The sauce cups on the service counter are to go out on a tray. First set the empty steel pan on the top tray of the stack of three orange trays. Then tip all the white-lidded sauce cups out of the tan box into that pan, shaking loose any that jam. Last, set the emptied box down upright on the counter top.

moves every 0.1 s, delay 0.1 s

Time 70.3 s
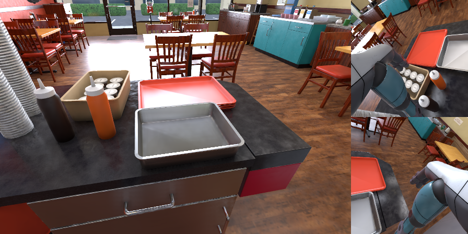C534 R541490349501600500557499582119t521486652i530630654m506630655e604482255 L409497352499600500443499418119t521514652i530370654m506370654e337535298

hold
R499503499500499500500t500503501i500497501m500496500 L502501501500499500500t500497501i500503501m500504500
R497508498501498500500t500507501i500493501m500493500 L505503502501498500500t500493501i500507501m500507500
R494516496502495500500t500510501i500490501m500490500 L510507504501496500500t500490501i500510501m500510500e501503503
R491523494503493499500t500511500i500490500m500490500 L515511506502493500500t500490500i500510500m500510500e501505503
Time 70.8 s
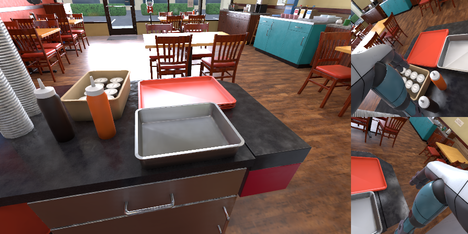C534 R540492348501600501555498584112t521492653i530623655m506625654e605483255 L410498352499600500444500417112t522508653i530377655m506375654e337535298

R488527493504492499500t500510500i500491500m500489500 L519512508503491499500t500490500i500509500m500511500e502505505
R487529492504491500500t500510500i500490500m500489500 L520513509503490499500t500490500i500510500m500511500
R488529492504491500500t500510500i500490500m500489500 L520514509503490500500t500489500i500510500m500511500
R488530492504491500500t500511500i500490500m500489500 L520514509503490500500t500489500i500510500m500511500
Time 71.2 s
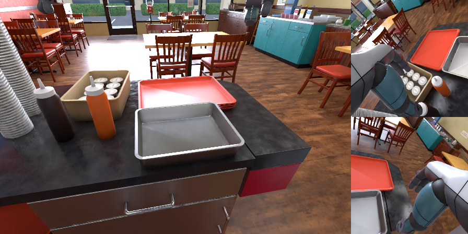C534 R535504345502600507544493590085t522505653i530610655m506611654e610490253 L418503356500600504457504410085t522495653i530390655m506389654e338536300

R488529492504491500500t500511500i500490500m500490500 L520514509503490499500t500489500i500510500m500511500
R488529493503491500500t500510500i500489500m500490500 L520514509503490499500t500498500i500501500m500501500
R487529493503491500500t500510500i500489500m500489500 L520514509503490500500t500488499i500507499m500504499
R488529493504491500500t500509500i500489500m500489500 L520514509503490500500t499500500i500502500m500503500
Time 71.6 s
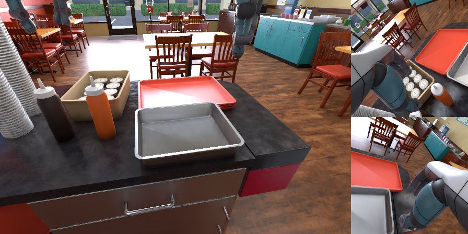C534 R530517342502599513531487594058t521518653i530597655m506597655e616499253 L427510360499600508471508405067t522485653i530398655m506398654e339536302

R488529492504491500500t500508500i500495500m500495500 L521514509503490499500t500498500i500504500m500504500
R488529492504491500500t500502500i500497500m500497500 L521514508503490499500t500493500i500506500m500503500
R488529492504491499500t500503500 L520514508503491500500t501483498i500511499m500505499
R488529492503491499500t500501500i500497500m500498500 L520514509503491500500t500499500i500501500m500501500
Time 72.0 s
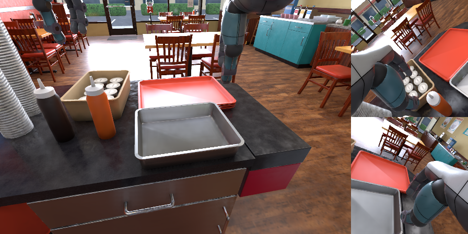C534 R524529339500598520518480596043t521526653i530589655m506589655e620508252 L436516364499599512486512402052t521477653i530406655m506403654e343534307

R488529492503491500500t500506499i500495499m500497499 L521514509503490500500t500507500i500495500m500499500
R488530493504491500500t500501500i500499500m500499500 L521514509503490500500
R488530493504491500500i500502500 L521514509504490500500
R488529492504491500500 L520514509503490500500
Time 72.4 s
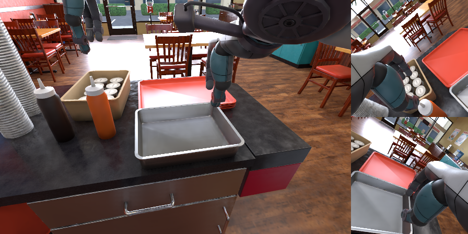C534 R519542336499597525504475597037t521529653i530586655m506587654e623518251 L445522368497599516501516401056t521480653i530403654m506404654e348533315

R488528492504491500500m500501500 L520514509503490499500
R488529493504492500500 L521514509503490500500
R489527493503492500500 L519513508503491500500e518493517
R492523494502493500500 L517511507502493500500e513489511
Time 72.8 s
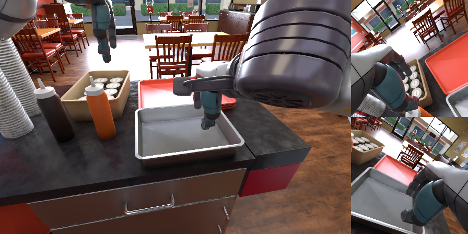C534 R514555333496595531491469595040t521528653i530588655m506588654e626528250 L454528372495598520516521403057t521481653i530403654m506403654e356532324

R493519495502495500500 L514509505502494500500e508484506
R494521496502496500500 L514509506502493500500e510481507
R496525497502497500500 L516511507502492499500e514478508
R498526499501498500500 L516511507502493500500e511479507
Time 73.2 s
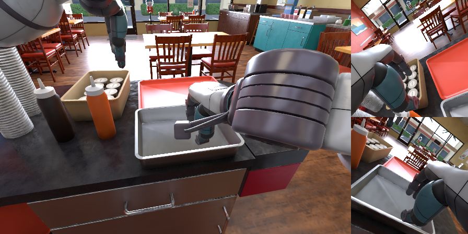C534 R511565332494594533484466593040t521528653i530588655m506588654e627536250 L460532375493597523526524407057t521481653i530403654m506403654e362525328

R499520500 L512508505502495500500e510483505
R499512499 L506504503501497500500e505490503
L502502501
hold
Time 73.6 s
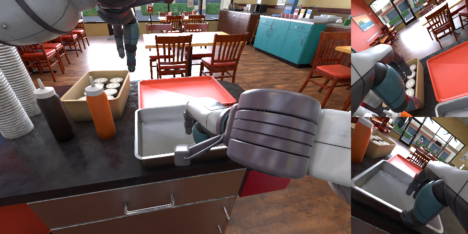C534 R510572331494594534483466592040t521528653i530588655m506588654e627542249 L464535377491597524533526409057t521481653i530403654m506403654e366518331

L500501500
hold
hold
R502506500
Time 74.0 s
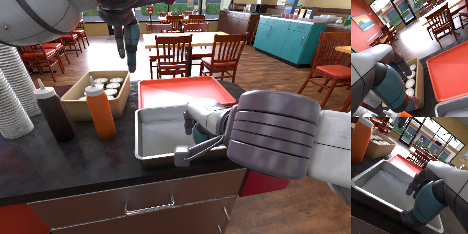C534 R510572331494594534483466592040t521528653i530588655m506588654e627543249 L464536377491597524533526409057t521481653i530403654m506403654e366518331

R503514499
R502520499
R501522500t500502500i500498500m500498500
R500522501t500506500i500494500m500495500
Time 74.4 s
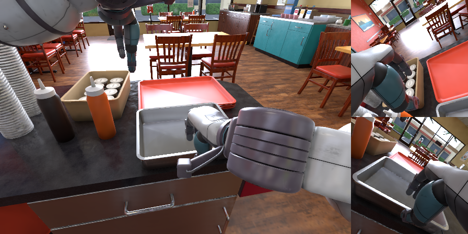C534 R511579331494594534483466592040t521528653i530588655m506588654e628546248 L464536377491597524532526409057t521481653i530403654m506403654e366518331

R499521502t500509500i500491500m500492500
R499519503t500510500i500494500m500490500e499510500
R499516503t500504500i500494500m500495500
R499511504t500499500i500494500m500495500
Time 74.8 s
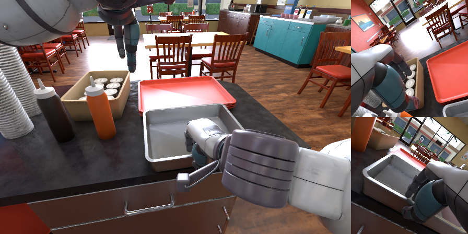C534 R511588332494594534483466592022t521537654i530580655m506579655e628552247 L464536377491597524532526409057t521481653i530403654m506403654e366518331

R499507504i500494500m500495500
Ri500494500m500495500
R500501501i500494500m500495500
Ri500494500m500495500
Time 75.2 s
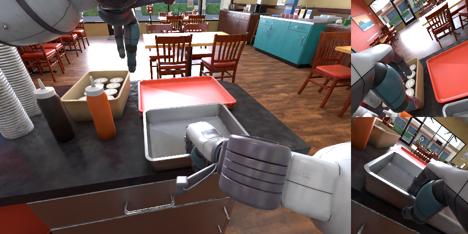C534 R511590333494594534483466592018t521535654i530572655m506573655e627555248 L464536377491597524532526409057t521481653i530403654m506403654e366518331

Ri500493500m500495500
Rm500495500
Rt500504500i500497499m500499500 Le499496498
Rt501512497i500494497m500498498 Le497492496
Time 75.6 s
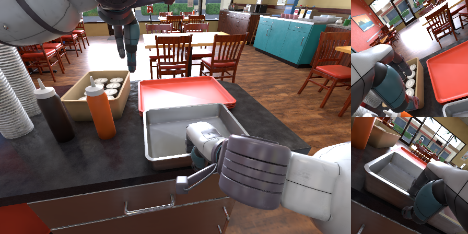C534 R511590334494594534483466592011t521535654i530565655m506567655e627555248 L464536377491597524532526409057t521481653i530403654m506403654e366518331

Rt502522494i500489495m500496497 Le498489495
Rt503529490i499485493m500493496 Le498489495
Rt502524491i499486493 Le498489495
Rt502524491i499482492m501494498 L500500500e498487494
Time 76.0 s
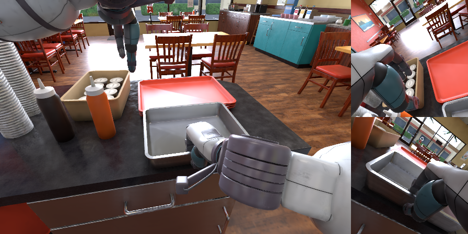C534 R511590333494594534483466592000t522544652i529562653m506563652e627555248 L464535377491597524533526409057t521481653i530403654m506403654e365513329

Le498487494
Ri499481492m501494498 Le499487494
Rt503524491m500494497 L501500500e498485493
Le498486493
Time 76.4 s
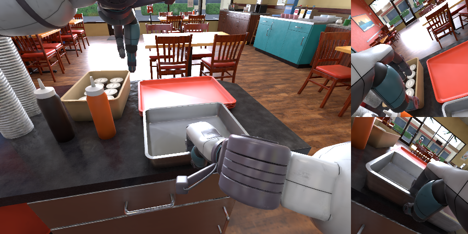C534 R511590334494594534483466592000t522544652i530561654m507562653e627555248 L464536377491597524533526409057t521481653i530403654m506403654e364508326

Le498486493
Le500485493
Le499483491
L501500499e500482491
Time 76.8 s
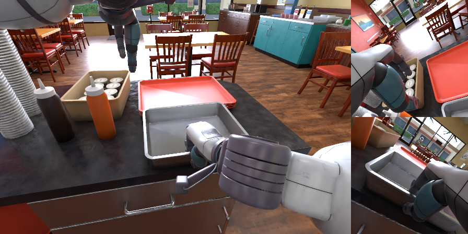C534 R511590334494594534483466592000t522544652i531561654m506562652e627554248 L464536377491597524533526409057t521481653i530403654m506403654e364501323

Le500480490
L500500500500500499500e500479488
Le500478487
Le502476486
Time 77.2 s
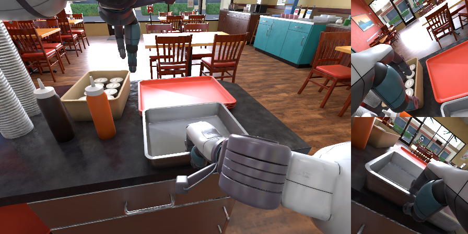C534 R511590333494594534483466592000t522544652i531561654m506562652e627555248 L464536377491597524533526409057t521481653i530403654m506403654e364493318

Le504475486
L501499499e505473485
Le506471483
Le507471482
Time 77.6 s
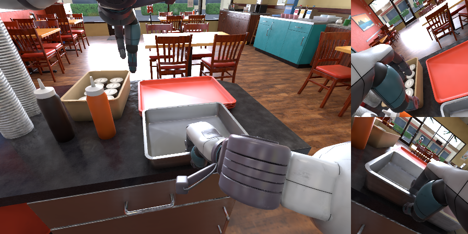C534 R511590334494594534483466592000t522544652i531561654m506562652e627555248 L464536377491597524533526409057t521481653i530403654m506403654e365482312

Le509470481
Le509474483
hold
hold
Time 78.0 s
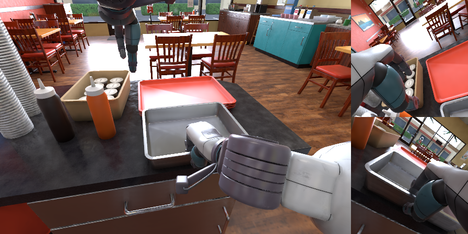C534 R511590334494594534483466592000t522544652i531561654m506562653e627554248 L464535377491597524533526409057t521481653i530403654m506403654e369469305

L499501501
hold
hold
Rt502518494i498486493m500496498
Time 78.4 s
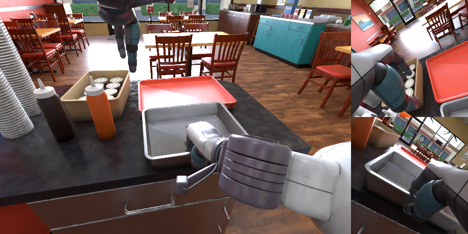C534 R511590333494594534483466592000t522544652i531561654m506562652e627554248 L464535377491597524533526409057t521481653i530403654m506403654e369469304

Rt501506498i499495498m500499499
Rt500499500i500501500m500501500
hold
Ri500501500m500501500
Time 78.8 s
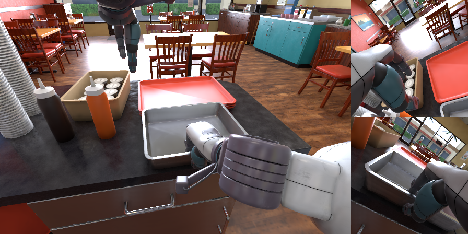C534 R511590333494594534483466592001t522542652i531562654m506564653e627554248 L464535377491597524533526409057t521481653i530403654m506403654e369469304

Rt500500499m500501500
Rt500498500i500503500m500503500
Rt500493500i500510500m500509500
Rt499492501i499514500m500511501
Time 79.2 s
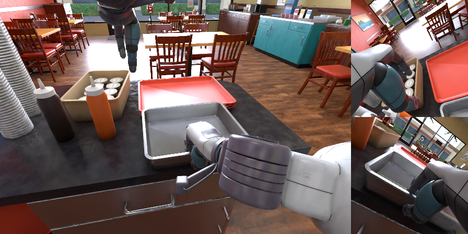C534 R511590333494594534483466592005t522540652i531564654m506566653e627554248 L464535377491597524533526409057t521481653i530403654m506403654e369469304

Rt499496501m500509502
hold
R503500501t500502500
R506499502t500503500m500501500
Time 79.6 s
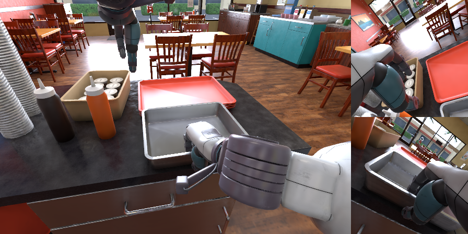C534 R511590333494594534483466592022t521535653i530577654m506576654e627554248 L464535377491597524533526409057t521481653i530403654m506403654e369469304

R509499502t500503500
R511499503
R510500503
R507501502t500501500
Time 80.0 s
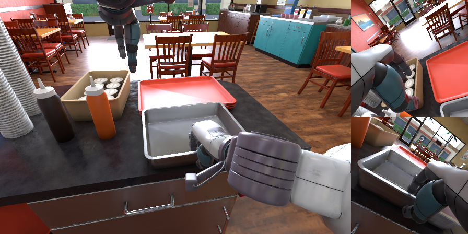C534 R515589335494594534483466592019t521538653i530578654m506577654e629554245 L464535377491597524533526409057t521481653i530403654m506403654e369469304

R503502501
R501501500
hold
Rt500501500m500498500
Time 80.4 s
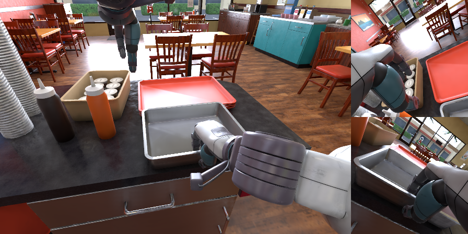C534 R516590335494594534483466592019t522538653i530578654m506577654e630554243 L464535377491597524533526409057t521481653i530403654m506403654e369469304

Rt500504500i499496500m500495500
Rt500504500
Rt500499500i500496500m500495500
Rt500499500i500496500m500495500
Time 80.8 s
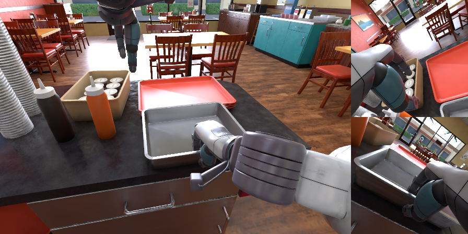C534 R516590335494594534483466592013t522540653i530574654m506573654e630554243 L464535377491597524533526409057t521481653i530403654m506403654e369469304

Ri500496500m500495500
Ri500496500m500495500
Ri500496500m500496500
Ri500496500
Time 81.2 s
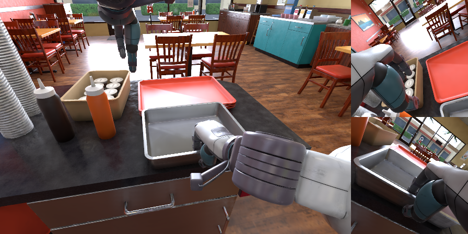C534 R516590335494594534483466592009t521539653i530569654m506566655e630554243 L464535377491597524533526409057t521481653i530403654m506403654e369469304

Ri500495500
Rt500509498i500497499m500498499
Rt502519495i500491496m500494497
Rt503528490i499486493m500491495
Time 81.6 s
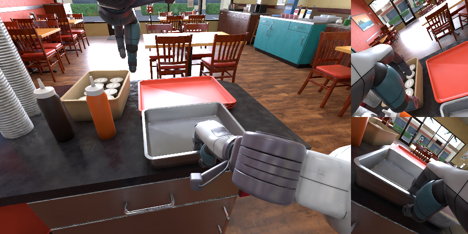C534 R516590335494594534483466592002t521542653i530564654m506564654e630554243 L464535377491597524533526409057t521481653i530403654m506403654e369469304

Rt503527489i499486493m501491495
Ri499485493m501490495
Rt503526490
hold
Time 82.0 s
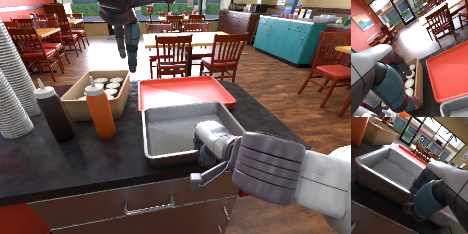C534 R516590335494594534483466592000t521545652i529563653m506563654e630554243 L464535377491597524533526409057t521481653i530403654m506403654e369469304

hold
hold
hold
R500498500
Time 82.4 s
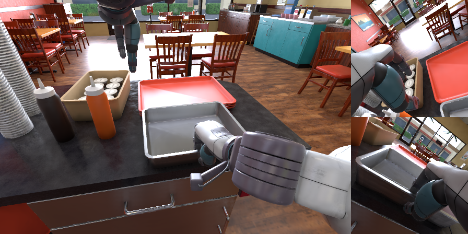C534 R516590335494594534483466592000t521545652i528563653m505563654e630554243 L464535377491597524533526409057t521481653i530403654m506403654e369469304

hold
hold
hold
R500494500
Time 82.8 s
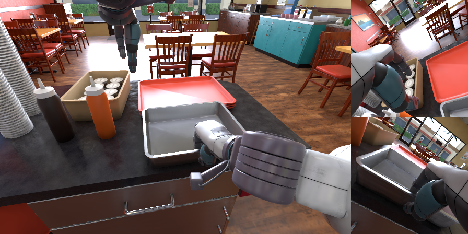C534 R516590335494594534483466592000t521545652i528563653m505563654e630554243 L464535377491597524533526409057t521481653i530403654m506403654e369469304

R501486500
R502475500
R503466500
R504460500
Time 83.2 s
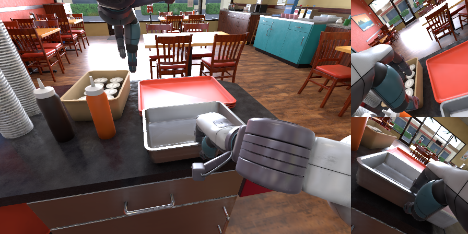C534 R517582335494594534483466592000t521545652i528564653m505564654e630550243 L464536377491597524533526409057t521481653i530403654m506403654e369469304

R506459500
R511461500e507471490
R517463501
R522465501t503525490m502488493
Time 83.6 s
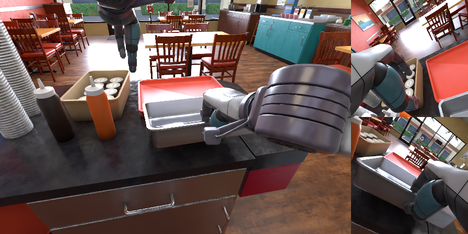C534 R521566335494594532483467593000t521545652i528564653m505564655e632538242 L464536377491597524533526409057t521481653i530403654m506403654e369469304

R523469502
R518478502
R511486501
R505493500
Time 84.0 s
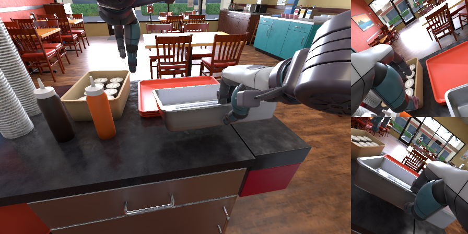C534 R529555336494595532483467593000t521545652i528564653m507564655e635530235 L464536377491597524533526409057t521481653i530403654m506403654e369469304

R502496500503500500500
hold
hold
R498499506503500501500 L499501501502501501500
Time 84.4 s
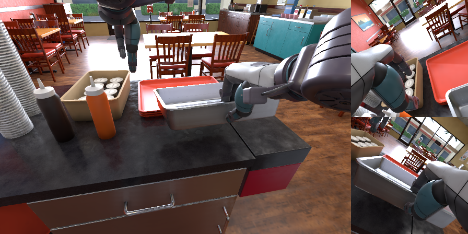C534 R530554336494594533483467593000t521545652i528564653m507564655e636530233 L464536377491597524533526409057t521481653i530403654m506403654e369469304

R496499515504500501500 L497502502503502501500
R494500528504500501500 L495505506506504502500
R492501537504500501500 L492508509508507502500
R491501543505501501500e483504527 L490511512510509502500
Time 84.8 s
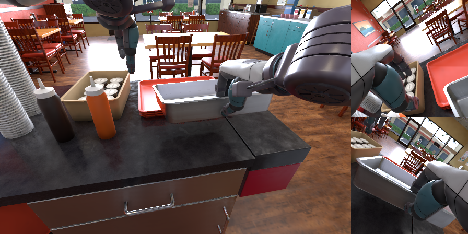C534 R528555345493594535483465592000t521545652i528564653m507564655e634531238 L463537379490595531528533410057t521481653i530403654m506403654e367471304

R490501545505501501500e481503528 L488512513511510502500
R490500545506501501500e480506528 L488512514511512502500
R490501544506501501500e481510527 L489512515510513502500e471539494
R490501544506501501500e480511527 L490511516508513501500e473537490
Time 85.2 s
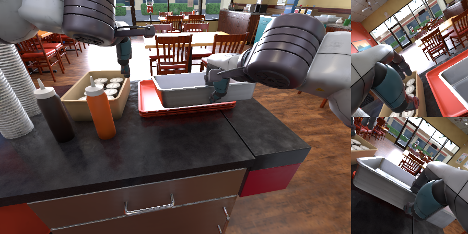C534 R524556365493592538485461591000t521545652i528564653m507564655e626532250 L458542386494588546512547412057t521481653i530403654m506403654e356484304

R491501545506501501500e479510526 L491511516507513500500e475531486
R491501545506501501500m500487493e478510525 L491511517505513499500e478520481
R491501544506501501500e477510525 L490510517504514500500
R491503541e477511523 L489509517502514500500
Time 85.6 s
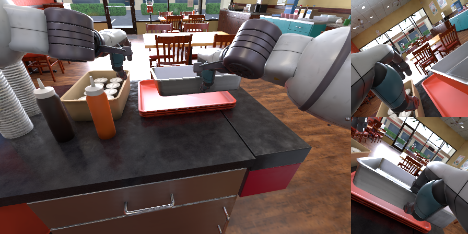C534 R520557385493591542486458589000t521545652i528564653m508564655e617534262 L454547394504584554494554416057t521481653i530403654m506403654e346497298

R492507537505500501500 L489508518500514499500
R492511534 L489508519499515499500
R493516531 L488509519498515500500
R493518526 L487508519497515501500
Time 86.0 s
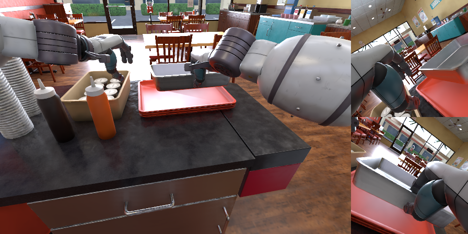C534 R516562401493590544486455588000t521545652i528564653m508564655e607538271 L450551402515584552476554420057t521481653i530403654m506403654e342495290

R494518521 L487507518496516501500
R496520512 L486505518495516501500
R498522504 L485505518495515502500
R500523500t504525491m499486492 L486504517495514503500
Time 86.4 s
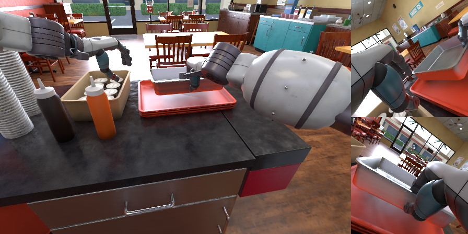C534 R514571409493589544486455588000t521545652i528564653m508564655e601543276 L445555409524588542455548424057t521481653i530403654m506403654e345486287

R500522499503499501500 L487503517494514504500
R500519499 L487503516494514505500e549456520
R500516499i501485493m503489493 L486504515493514505500e544470523
R499511499 L486504513493513505500
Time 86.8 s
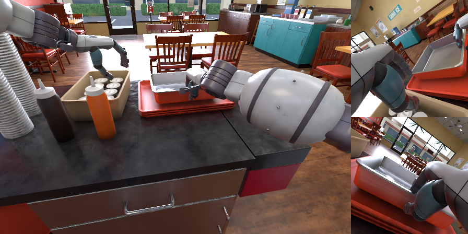C534 R514580409492589546485454587000t520544652i528563653m504563654e600550276 L439557416525593528437538432057t521481653i530403654m506403654e363466293

R499506500501500500500 L488503510494511505500
R500502500500500500500t503525490i499487494m500487492 L491502506496508504500
L494501504498505503500
hold
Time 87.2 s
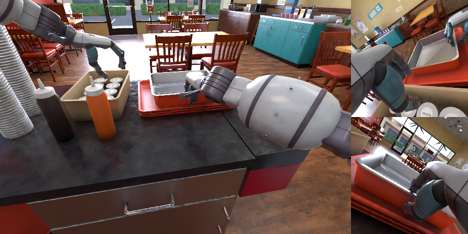C534 R514583409492589546485454587000t522545652i531563653m504563654e600553276 L434559419522596517425528440057t521481653i530403654m506403654e377459301

R500499499500500500500m504490494
L500500500500500500500
hold
Rt502525491m501487493
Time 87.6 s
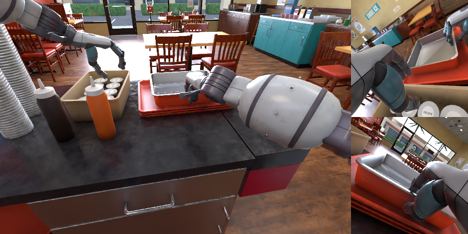C534 R514583409492589545485454587000t522545652i531563653m506563654e600553276 L434559420522596517424527441057t521481653i530403654m506403654e378459303

hold
R500499500500500500500
hold
R500499499
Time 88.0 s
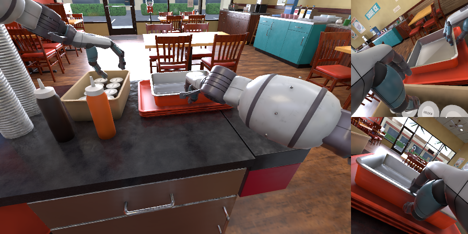C534 R514583409492589545485454588000t522545653i531563653m505563654e600553276 L434559420522596517424527441057t521481653i530403654m506403654e378459303

hold
hold
R500499500t501521492i498489495m501489494 L501501502499502501500
R500500500499500500500t500509497i499495498m501495497 L501502506498505503500
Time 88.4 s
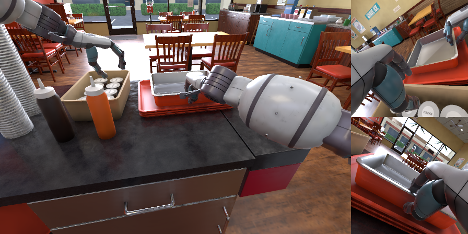C534 R514583409492589545485454588000t522545653i531563653m505563654e600553276 L434559420522596516424527441057t521481653i530403654m506403654e378459303

Rt501500500i501500500m501500500 L500504513497509505500
Rt500499500i501501500m500501500 L498505517496512506500
L492505517496514508500
R500499500t500499500i500501500m500501500 L486503515496516508500
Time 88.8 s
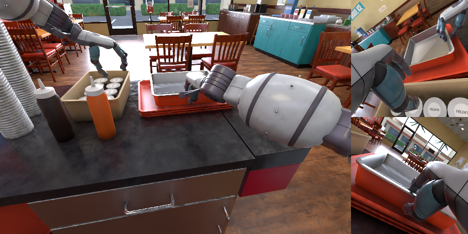C534 R514583409492589544485455588002t522543653i531565654m505565655e600552276 L433561425516598509414518452057t521481653i530403654m506403654e386460312

R500497500t500498500i500502500m500502500 L479501512496516509500
R500496500t500495500i500508500m500508500 L474501510497516509500
R500496500t500491500i500512501m500513500 L470500507497515510500
R500495500t500490500i500514501m501514500 L467500503497515511500
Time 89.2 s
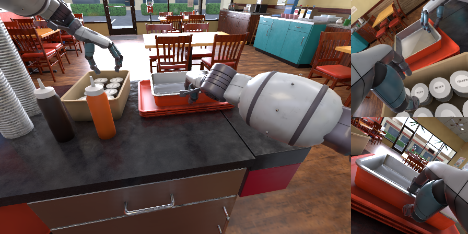C534 R514582409492589544485455588011t522539653i531570654m505570655e600552276 L423561430503600501403504475057t521481653i530403654m506403654e394466323

R500493500t500492500i499511501m501512500 L465499499498514512500
R500489499t500496500 L464499496499512512500
R500481497t500499500m500503500 L464498492499509514500e501499500
R501474496t500501500i500501500 L465499488499507515500e499494495
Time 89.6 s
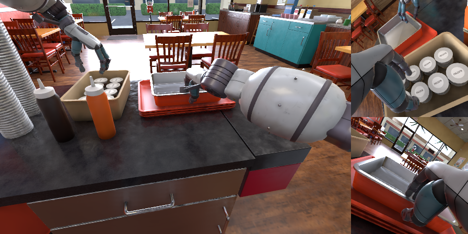C534 R514578409492589544485455588033t522530653i530583655m506584655e600550276 L407561429486599500401486494057t521481653i530403654m506403654e397470327

R501470496 L468500485499505516500e496490490
R501470496 L472500484500503516500e493489487
R500476497 L481501486500501512500e494490488
R500483498 L489501490500500508500e498492492
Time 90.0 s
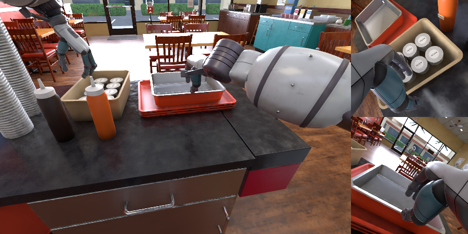C534 R514566407492589544485455588032t522531653i530584655m506584655e602542276 L393561423464593501407464501057t521481653i530403654m506403654e395467324

R500491499 L495500496e500495496
L499501499e500499499
hold
hold
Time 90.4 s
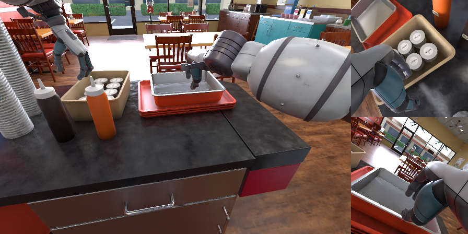C534 R514563407492589544485455588032t522531653i530584655m506584655e602539275 L391561422460592501408460501057t521481653i530403654m506403654e394465321

R506498496500501500500 L498506501500498500500
R513495491499503500500 L497513503500497500500
R524492484498504500500 L496518503500496500500
R533490477497505500500 L496520503500496499500
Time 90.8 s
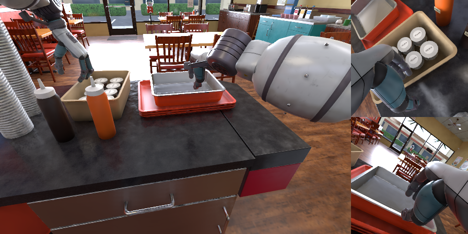C534 R518561404493590544487456589032t522531653i530584655m506584655e604539274 L390565422460592499408460498057t521481653i530403654m506403654e394466323

R540488473497506500500 L498520502
R541487471497507500500 L500519501500499500500
R541487471496507500500 L500517500
R541487472496506500500 L501514500
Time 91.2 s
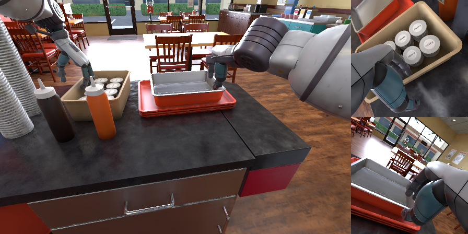C534 R535556392497591541496459591032t522531653i530584655m506584655e616535263 L389573423460592497408460495057t521481653i530403654m506403654e393470325

R541487472496506500500 L508508500
R541488472496507499500 L515506500m500497501
R541488473495507500500 L518501502
R541487472495507500500 L517500501m500498501
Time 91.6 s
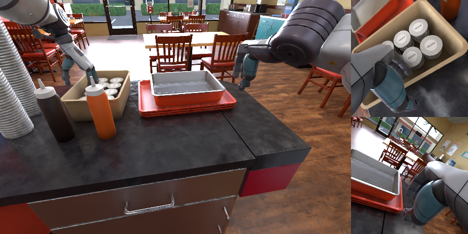C534 R553551379501593537505463593032t522531653i530584655m506584655e626531250 L393577423461592498408461495057t521481653i530403654m506404654e394471326

R541487472496507500500 L510500500
R540486472496506500500 Lt500498500i500501500m500501500
R541487472496506500500 L494503500t500495501i500505501m500506500
R541487472496507499500 L488505500t500491500i500508500m500509499
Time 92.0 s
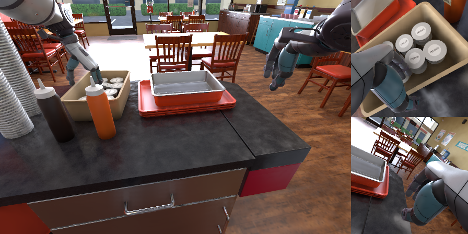C534 R571545366503595531515468594032t522531653i530584655m506584655e634527236 L397577423460592498408460495056t521480653i530404654m506403655e396470327

R540488473496507499500e512489470 L485506499t500489500i500510500m500511500
R535488475496506500500e510488472 L486505499t500489500i500511500m500511500
R527491481497504500500 L490507499t500491500i500511500m500511500
R518494489498503500500 L495509500t500491500i500506500m500505500
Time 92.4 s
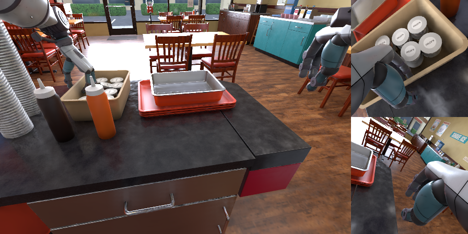C534 R587539354506596526523473593032t522531653i530584655m506584655e640522222 L391579423461592498408461495031t522467653i530416655m506416655e393472327

R508498496 L497512500t500501499i500502499m500500499
R501500500 L499513501t501494498i500505498m500501499
L500513501t502485495i500512496m500505498
L502510500t502478492i500516494m500507497
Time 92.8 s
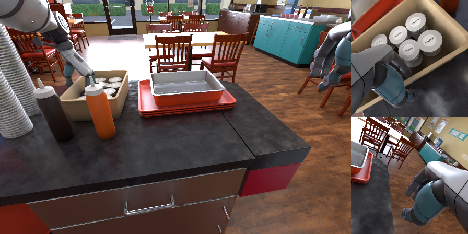C534 R590539352507597525525474593032t522531653i530584655m506584655e641522219 L390583423461592497408461495021t522461652i530421654m506419654e392474328

L507507500t501486495i500511496m500504498
L510505501t500494498i500510497m500503500
L509504501t501491498i500507499m500500502
R501501501 Lt501487496m500499502
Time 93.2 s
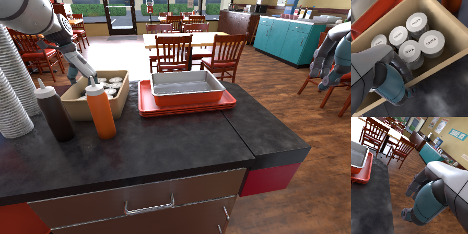C534 R590538352507597525525474593032t522531653i530584655m506584655e641522219 L393584423461592498408461495002t523453649i530430651m506429650e393474329

L503504500t502484495i500507499m500500502
Lt502482494i500508498m500502501
Lt502481493i499510497m500503500
Lt502480493i499510497m500503499
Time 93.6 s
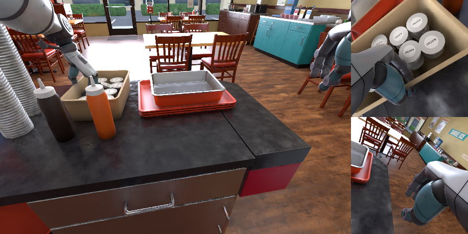C534 R591538352507597525525474593032t522531653i530584655m506584655e641522219 L394584424462592498408462495002t523452650i530431652m506429652e393474329

Lt502479492
hold
hold
R500501502
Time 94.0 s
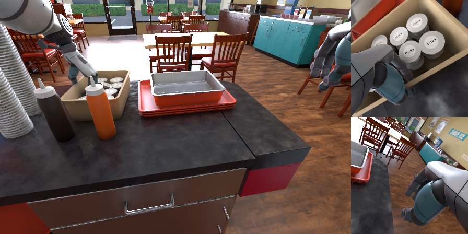C534 R591538352507597525525474593032t522531653i530584655m506584655e641522219 L394584423462593498408462495001t522452650i529431653m506429652e393475329

R500501503
hold
hold
hold
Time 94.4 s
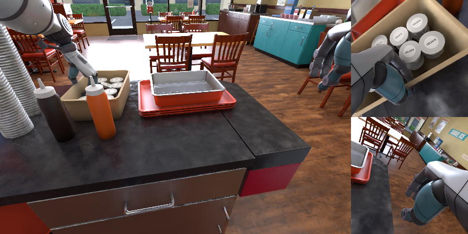C534 R591539353507597525525474593032t522531653i530584655m506584655e641522219 L394584423462593498407462495001t522452650i529431653m506429652e393475329

L502500501
L501493503
L501481505
L501470507
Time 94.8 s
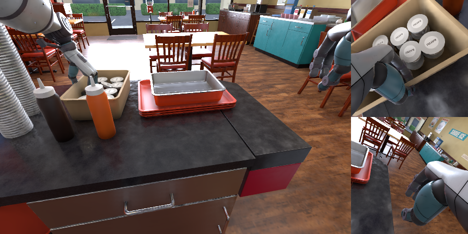C534 R590539353507597525525474593032t522531653i530584655m506584655e641522219 L394582424463593497407462495001t523451650i529430653m506428653e393474328

L501464508t503479492i500515495m500507498
R501500499 L500461508500501502500
L501461509i500516494m500509497
L502462509t503480491i499517493m501510496
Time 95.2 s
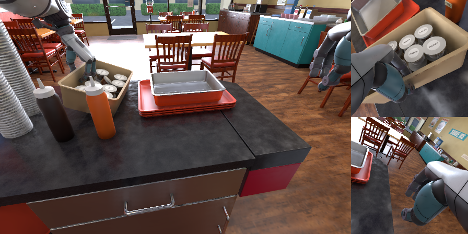C534 R591539353507597525525474593032t522531653i530584655m506584655e641522219 L394567427461592498408461496000t523448650i530430654m506428654e396471327

L504464509
L506464509e501499501
L507466509e500501501
L506469508
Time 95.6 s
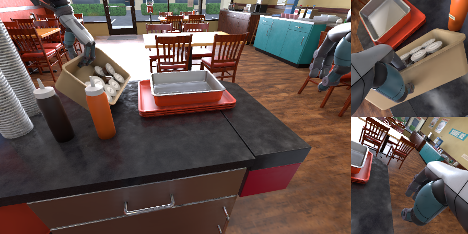C534 R591539353507597525525474593032t522531653i530584655m506584655e641522219 L396552431460592498408460496000t523446649i529430654m506428654e398470328

L506475506
L507479503
L504487500
hold
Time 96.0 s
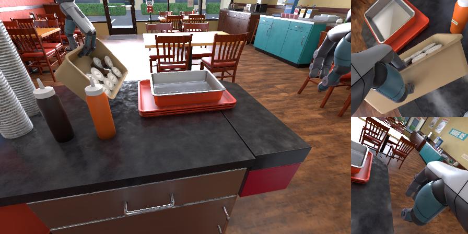C534 R591539353507597525525474593032t522531653i530584655m506584655e641522219 L398544434458591498409458496000t523447649i529430654m506429654e401469329

hold
Lt503482492i500518493m500510495
R500500499
L501495499500501497500
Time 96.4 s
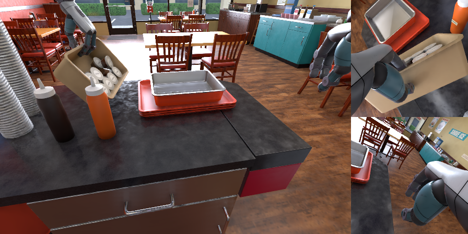C534 R591539353507597525525474593032t522531653i530584655m506584655e641522219 L398544434458591498409458496000t523447649i529430654m506429654e402469329

L506492500500502497500
L514488502500504498500e500503502
L526482505500507500500e506503505
L537476508500510502500e511505508
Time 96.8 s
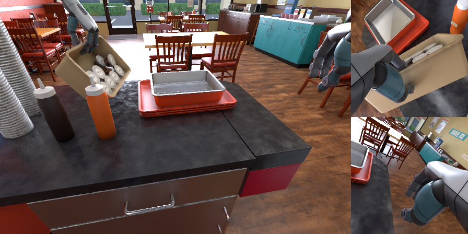C534 R591539353507597525525474593032t522531653i530584655m506584655e641522219 L402541435458591500409458500000t523447649i530430654m506429654e403470329

L545473510501512503500e513507510
R501500499 L547473509501512503500e515508512
L546475508501512503500e519507513
L547478508501512503500e522509514
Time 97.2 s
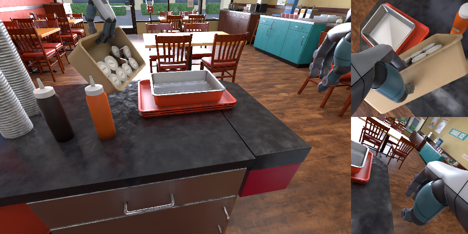C534 R591539353507597525525474593032t522531653i530584655m506584655e641522219 L421531440452587509414451515000t523447649i530430654m506429654e409471333

L548480508501513503500e525509514
L549482508501513503500e528509513
L550483507502513504500e530507512
L550486506503514505500e531507511
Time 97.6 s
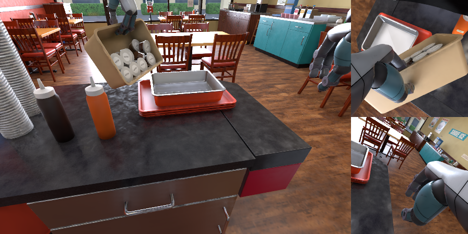C534 R591539353507597525525474593032t522531653i530584655m506584655e641522219 L442525444448583521423444530000t523447649i530430654m506429654e420475339

L549487506503515505500t503483493m500510495e532507509
L549490506504515505500e531506508
L548492505505516506500e527505506
L546493504506516507500e520509507
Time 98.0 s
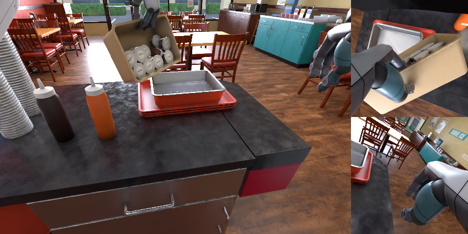C534 R591539353507597525525474593032t522531653i530584655m506584655e641522219 L463521448447576537437435543000t523447649i530430654m505430654e434477342

L543495504506516507500e514512508
L539497503507516506500e509509508
L535499503508516506500e505505505
L532499502508516506500e502502501
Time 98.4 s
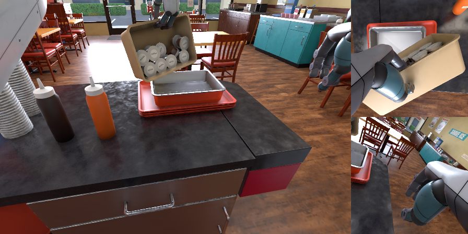C534 R591539353507597525525474593032t522531653i530584655m506584655e641522219 L482520452451566557456424549000t523446649i530429654m505430654e440481345

L529499501509516505500e499500502
L526501500509516505500e495499501
L523502501510516505500e491497500
L521501501510515504500
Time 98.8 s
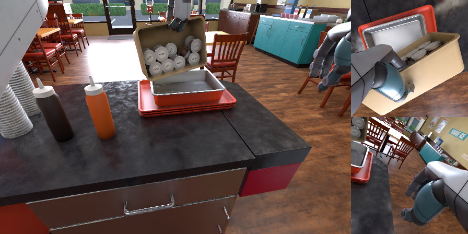C534 R591539353507597525525474593032t522531653i530584655m506584655e641522219 L494521454461552576475415546000t523446649i530429655m505430654e440482345

L519502500511515503500t503484494i499520492m501510495
L517503501511516503500
L513503501510514503500
L509502500508511502500
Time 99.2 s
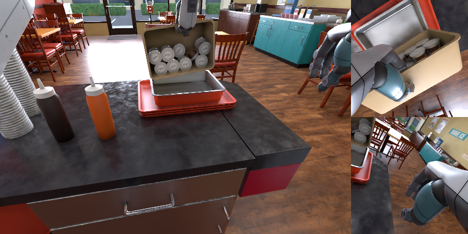C534 R591539353507597525525474593032t522531653i530584655m506584655e641522219 L503523456478537590490407536000t523446650i528429655m505430654e434481345

L505499499505507500500
hold
L500497498
L500497498500500501500
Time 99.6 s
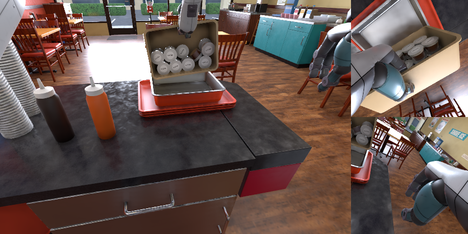C534 R591539353507597525525474593032t522531653i530584655m506584655e641522219 L506524456485531594493405531000t523446650i528429655m505430654e430481344

hold
hold
hold
hold
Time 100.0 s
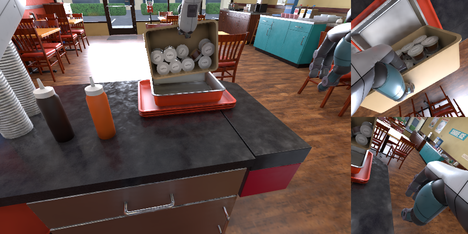C534 R591539353507597525525474593032t522531653i530584655m506584655e641522219 L506524456485532594494405531000t523446650i528429655m505430654e430480344

L500495498501500501500
L500495497
Lt502484493
hold
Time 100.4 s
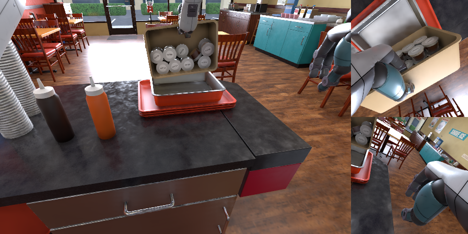C534 R591539353507597525525474593032t522531653i530584655m506584655e641522219 L506523456485531594495405530000t523446650i528429655m505430654e430480344

hold
L498496502503499500500
L497495505507499501500
L495494508512499502500e495501500
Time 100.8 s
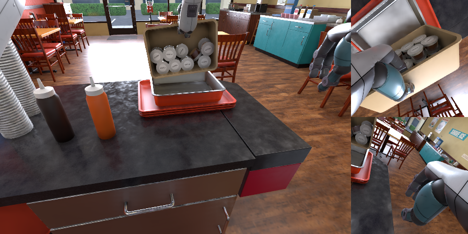C534 R591539353507597525525474593032t522531653i530584655m506584655e641522219 L505523457484528595495404528000t523446650i528429655m505430654e430480344

L494494511516499503500e492506503
L493496513517499503500e492510505
L495498514517500503500e495508504
L497500512516500503500e498506503
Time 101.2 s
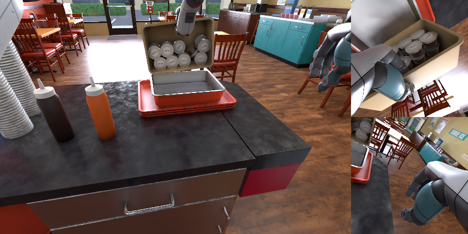C534 R591539353507597525525474593032t522531653i530584655m506584655e641522219 L502521463482506598499400506000t523447650i528429655m505430654e428482345

L499499510515500503500
L499499505513500502500e498508504
L500498501511500502500e494514506
L499498497510500502500
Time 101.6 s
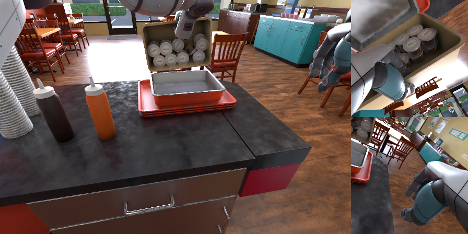C534 R591539353507597525525474593032t522531653i530584655m506584655e641522219 L502521467482486597502401486000t523448651i528429655m505430653e427485346

L500497493510500502500
L501496489510500502500
L502496486510500502500
L503497486510500502500t501481492
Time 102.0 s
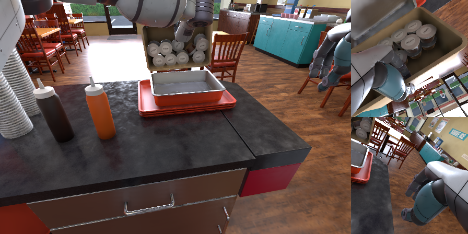C534 R591539353507597525525474593032t522531653i530584655m506584655e641522219 L502521464483472594505404473000t523449651i528429655m505431653e425488347

L502498486510500502500
L503499485510500501500
L502499484510500501500
L502499484510500502500
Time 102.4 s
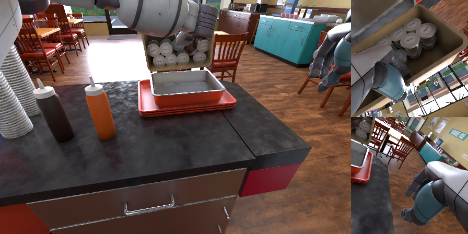C534 R591539353507597525525474593032t522531653i530584655m506584655e641522219 L503521458484459590507409460000t523449651i528429654m505431653e424487347

L502499484510500502500
L503500484510500502500
L503501485510499502500
L502500488509499502500
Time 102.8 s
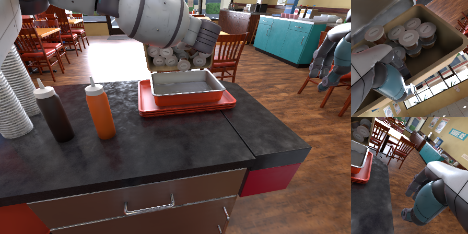C534 R591539353507597525525474593032t522531653i530584655m506584655e641522219 L504522451485448584509415449000t523449651i528429654m505431653e425488347

L502499491507500501500
L500499495t500480491m501507497
hold
hold
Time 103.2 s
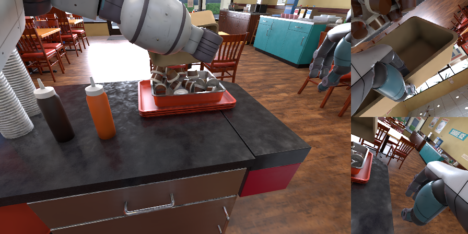C534 R591539353507597525525474593032t522531653i530584655m506584655e641522219 L505521448485442580510419442000t523449651i528430654m506433652e426488348

hold
hold
hold
Lt501478490i501517493m501505498
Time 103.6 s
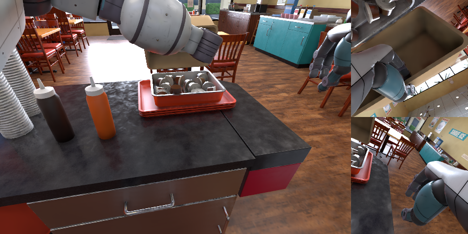C534 R591539353507597525525474593032t522531653i530584655m506584655e641522219 L505522448485442580510419443000t522450652i528432654m506432653e426488348

hold
L500499499500500500500
L500496495497500500500
L500492489493499499500
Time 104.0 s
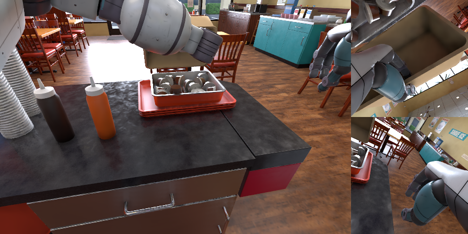C534 R591539353507597525525474593032t522531653i530584655m506584655e641522219 L505522447485442580510418443000t523450651i530432654m506432653e426488347

L500488482488499497500
L501486476484499496500
L501485474482499496500
L501485475481498496500
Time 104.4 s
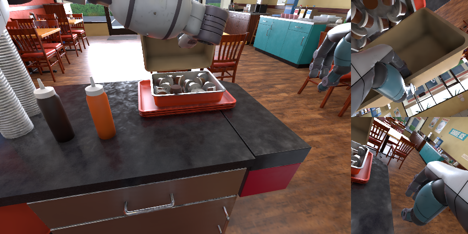C534 R591539353507597525525474593032t522531653i530584655m506584655e641522219 L505518439482460590507408461000t523450651i530432654m506432653e421483344

L501486475482498496500
L501487475482499496500
L501488475482499496500e493493494
L501489474482498496500e495495496
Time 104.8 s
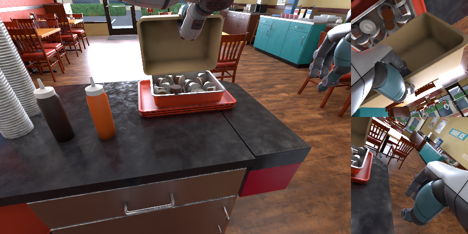C534 R591539353507597525525474593032t522531653i530584655m506584655e641522219 L505513428479488597502401488000t523449651i530432654m506432653e417478340

L501491474482498496500
L501493474481499496500
L500495474481499495500
L500496474482499495500
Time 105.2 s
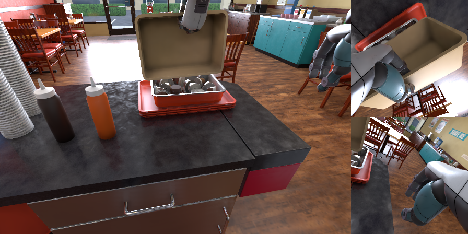C534 R591539353507597525525474593032t522531653i530584655m506584655e641522219 L505511417478516596496401516000t523449651i530432654m506431653e415476338

L499498474482499496500
L499500475482499496500
L500503475481499495500e498506503
L499505475481499495500
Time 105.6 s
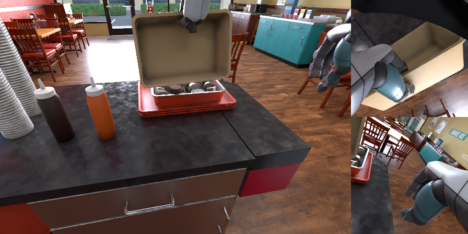C534 R591539353507597525525474593032t522531653i530584655m506584655e641522219 L505512405479543588490410542000t523449651i530432654m506431654e413475337

L499508476481499495500
L499511476481499496500
L498514477481500496500
L498517478481500495500
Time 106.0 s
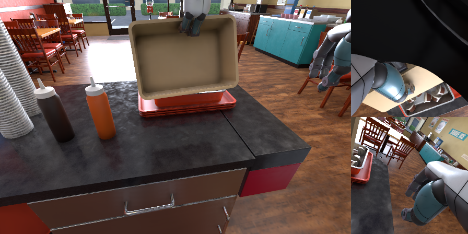C534 R591539353507597525525474593032t522531653i530584655m506584655e641522219 L505517393482567572484426565000t523448650i530431654m506431654e411478339

L497521479481500495500e492518508
L497525480481501496500t502481492m500508496e492521509
L497530481481501496500e491523509
L497533482481501496500
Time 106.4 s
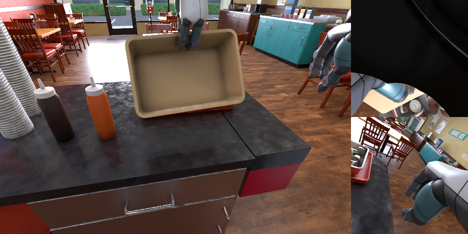C534 R591539353507597525525474593032t522531653i530584655m506584655e641522219 L504527383488585552481447583000t523448650i530431654m506431654e408485341

L495537485481502496500
L495541487481502496500
L495545490481502496500e493530510
L496547494483502497500e495531510
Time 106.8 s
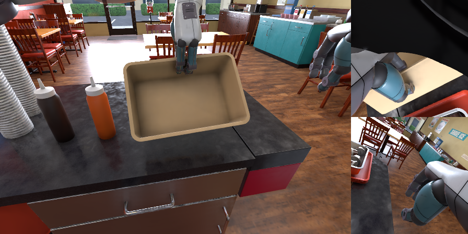C534 R591539353507597525525474593032t522531653i530584655m506584655e641522219 L502544375495596527481472594000t523448650i530431654m506431654e403494345

L497546499486501497500
L498543503490500498500
L497539508494500499500
L497535511496500499500e503516506
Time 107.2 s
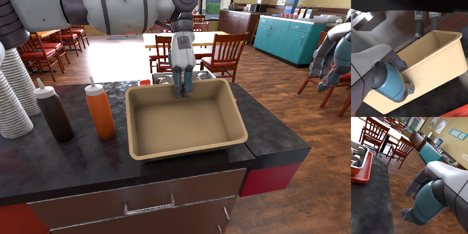C534 R591539353507597525525474593032t522531653i530584655m506584655e641522219 L501563374498600509481491598000t523448650i530431654m506430654e402505348

L497532514e503517506
L497529515
L497526513
L498522511t502484494i499512495m500506497
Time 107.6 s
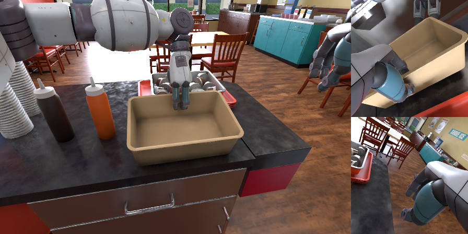C534 R591539353507597525525474593032t522531653i530584655m506584655e641522219 L500577380499600506481494598000t523449651i530432654m506431654e404512350

L499514506t501494498i500504498m500502499
L500508503500500500500t500500499i500499500m500499500
Lt500500499
L500500500i500499500m500499500
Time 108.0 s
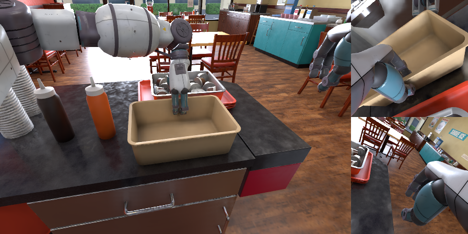C534 R591539353507597525525474593032t522531653i530584655m506584655e641522219 L500583383499600506481494598001t523451651i530431654m506430654e405514352

Lt500499500i500499500m500499500
Lt500502500i500497500m500497500
Lt500508501i500492500m500493500
Lt499513501i500491500m500492500
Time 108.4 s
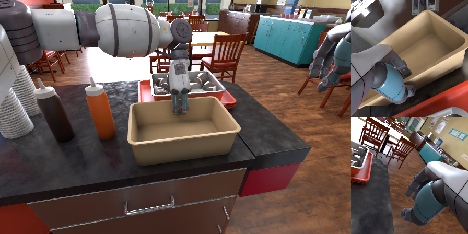C534 R591539353507597525525474593032t522531653i530584655m506584655e641522219 L500583383499600506481494598005t522453651i530428654m506427654e405514352

L500501501t499510501
L500502502t499505501m500497500
hold
hold
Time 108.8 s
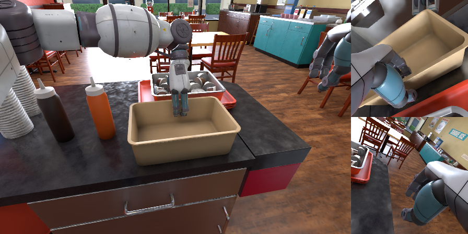C534 R591539353507597525525474593032t522531653i530584655m506584655e641522219 L500584383499600506481494598024t521464653i530420654m506420654e405514352

hold
L500499500
L500498501
L500497502
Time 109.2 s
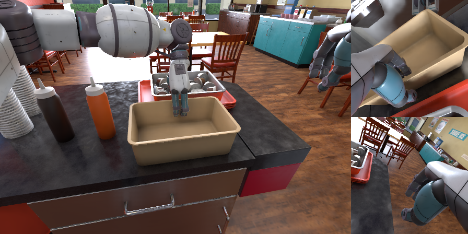C534 R591539353507597525525474593032t522531653i530584655m506584655e641522219 L500583384499600506481494598024t521464653i530420654m506420654e405514352

L500496503
L499494503
L499491502501500500500
L499479501502500500500e498494498
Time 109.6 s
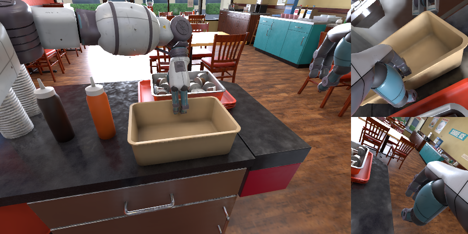C534 R591539353507597525525474593032t522531653i530584655m506584655e641522219 L499581385499600506481494598024t521464653i530420654m506420654e406513352

L500466500502500501500e499490497
L500457499503500501500e500485496
L501454499503500501500e501481495
L500453499503500501500e502481495
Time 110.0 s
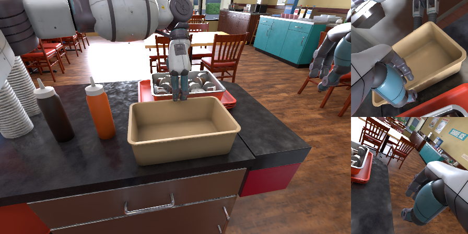C534 R591539353507597525525474593032t522531653i530584655m506584655e641522219 L499566385498599510481489598024t521464653i530420654m506420654e405509350

L500455500503500501500e503482495
L500465500503500501500e503486496
L500475500
L500487500
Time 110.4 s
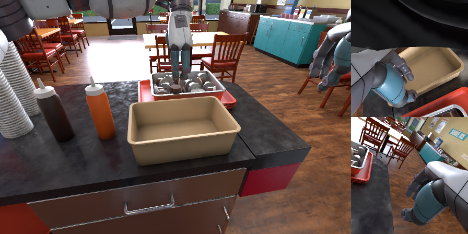C534 R591539353507597525525474593032t522531653i530584655m506584655e641522219 L499548385497599515482485597024t521464653i530420654m506420654e406501348

hold
hold
hold
hold
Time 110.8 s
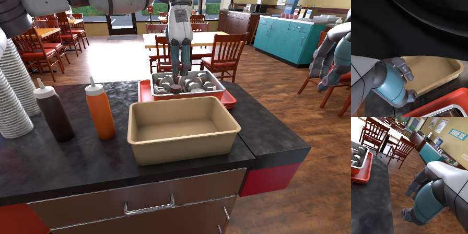C534 R591539353507597525525474593032t522531653i530584655m506584655e641522219 L499546385497599515481485597024t521464653i530420654m506420654e406500348

hold
hold
hold
hold
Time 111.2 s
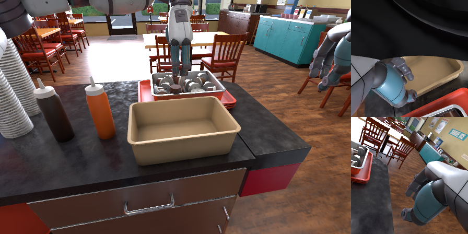C534 R591539353507597525525474593032t522531653i530584655m506584655e641522219 L499546385497599515481485597024t521464653i530420654m506420654e406500348

hold
hold
hold
hold
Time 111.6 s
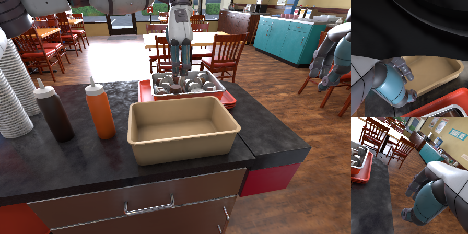C534 R591539353507597525525474593032t522531653i530584655m506584655e641522219 L499546385497599515481485597024t521464653i530420654m506420654e406500348

hold
hold
hold
hold
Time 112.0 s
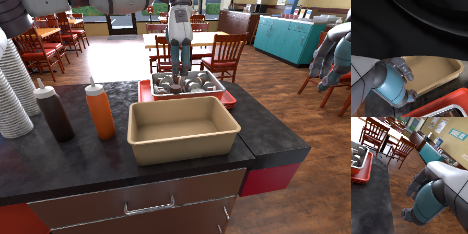C534 R591539353507597525525474593032t522531653i530584655m506584655e641522219 L499546385497599515481485597024t521464653i530420654m506420654e406500348

done
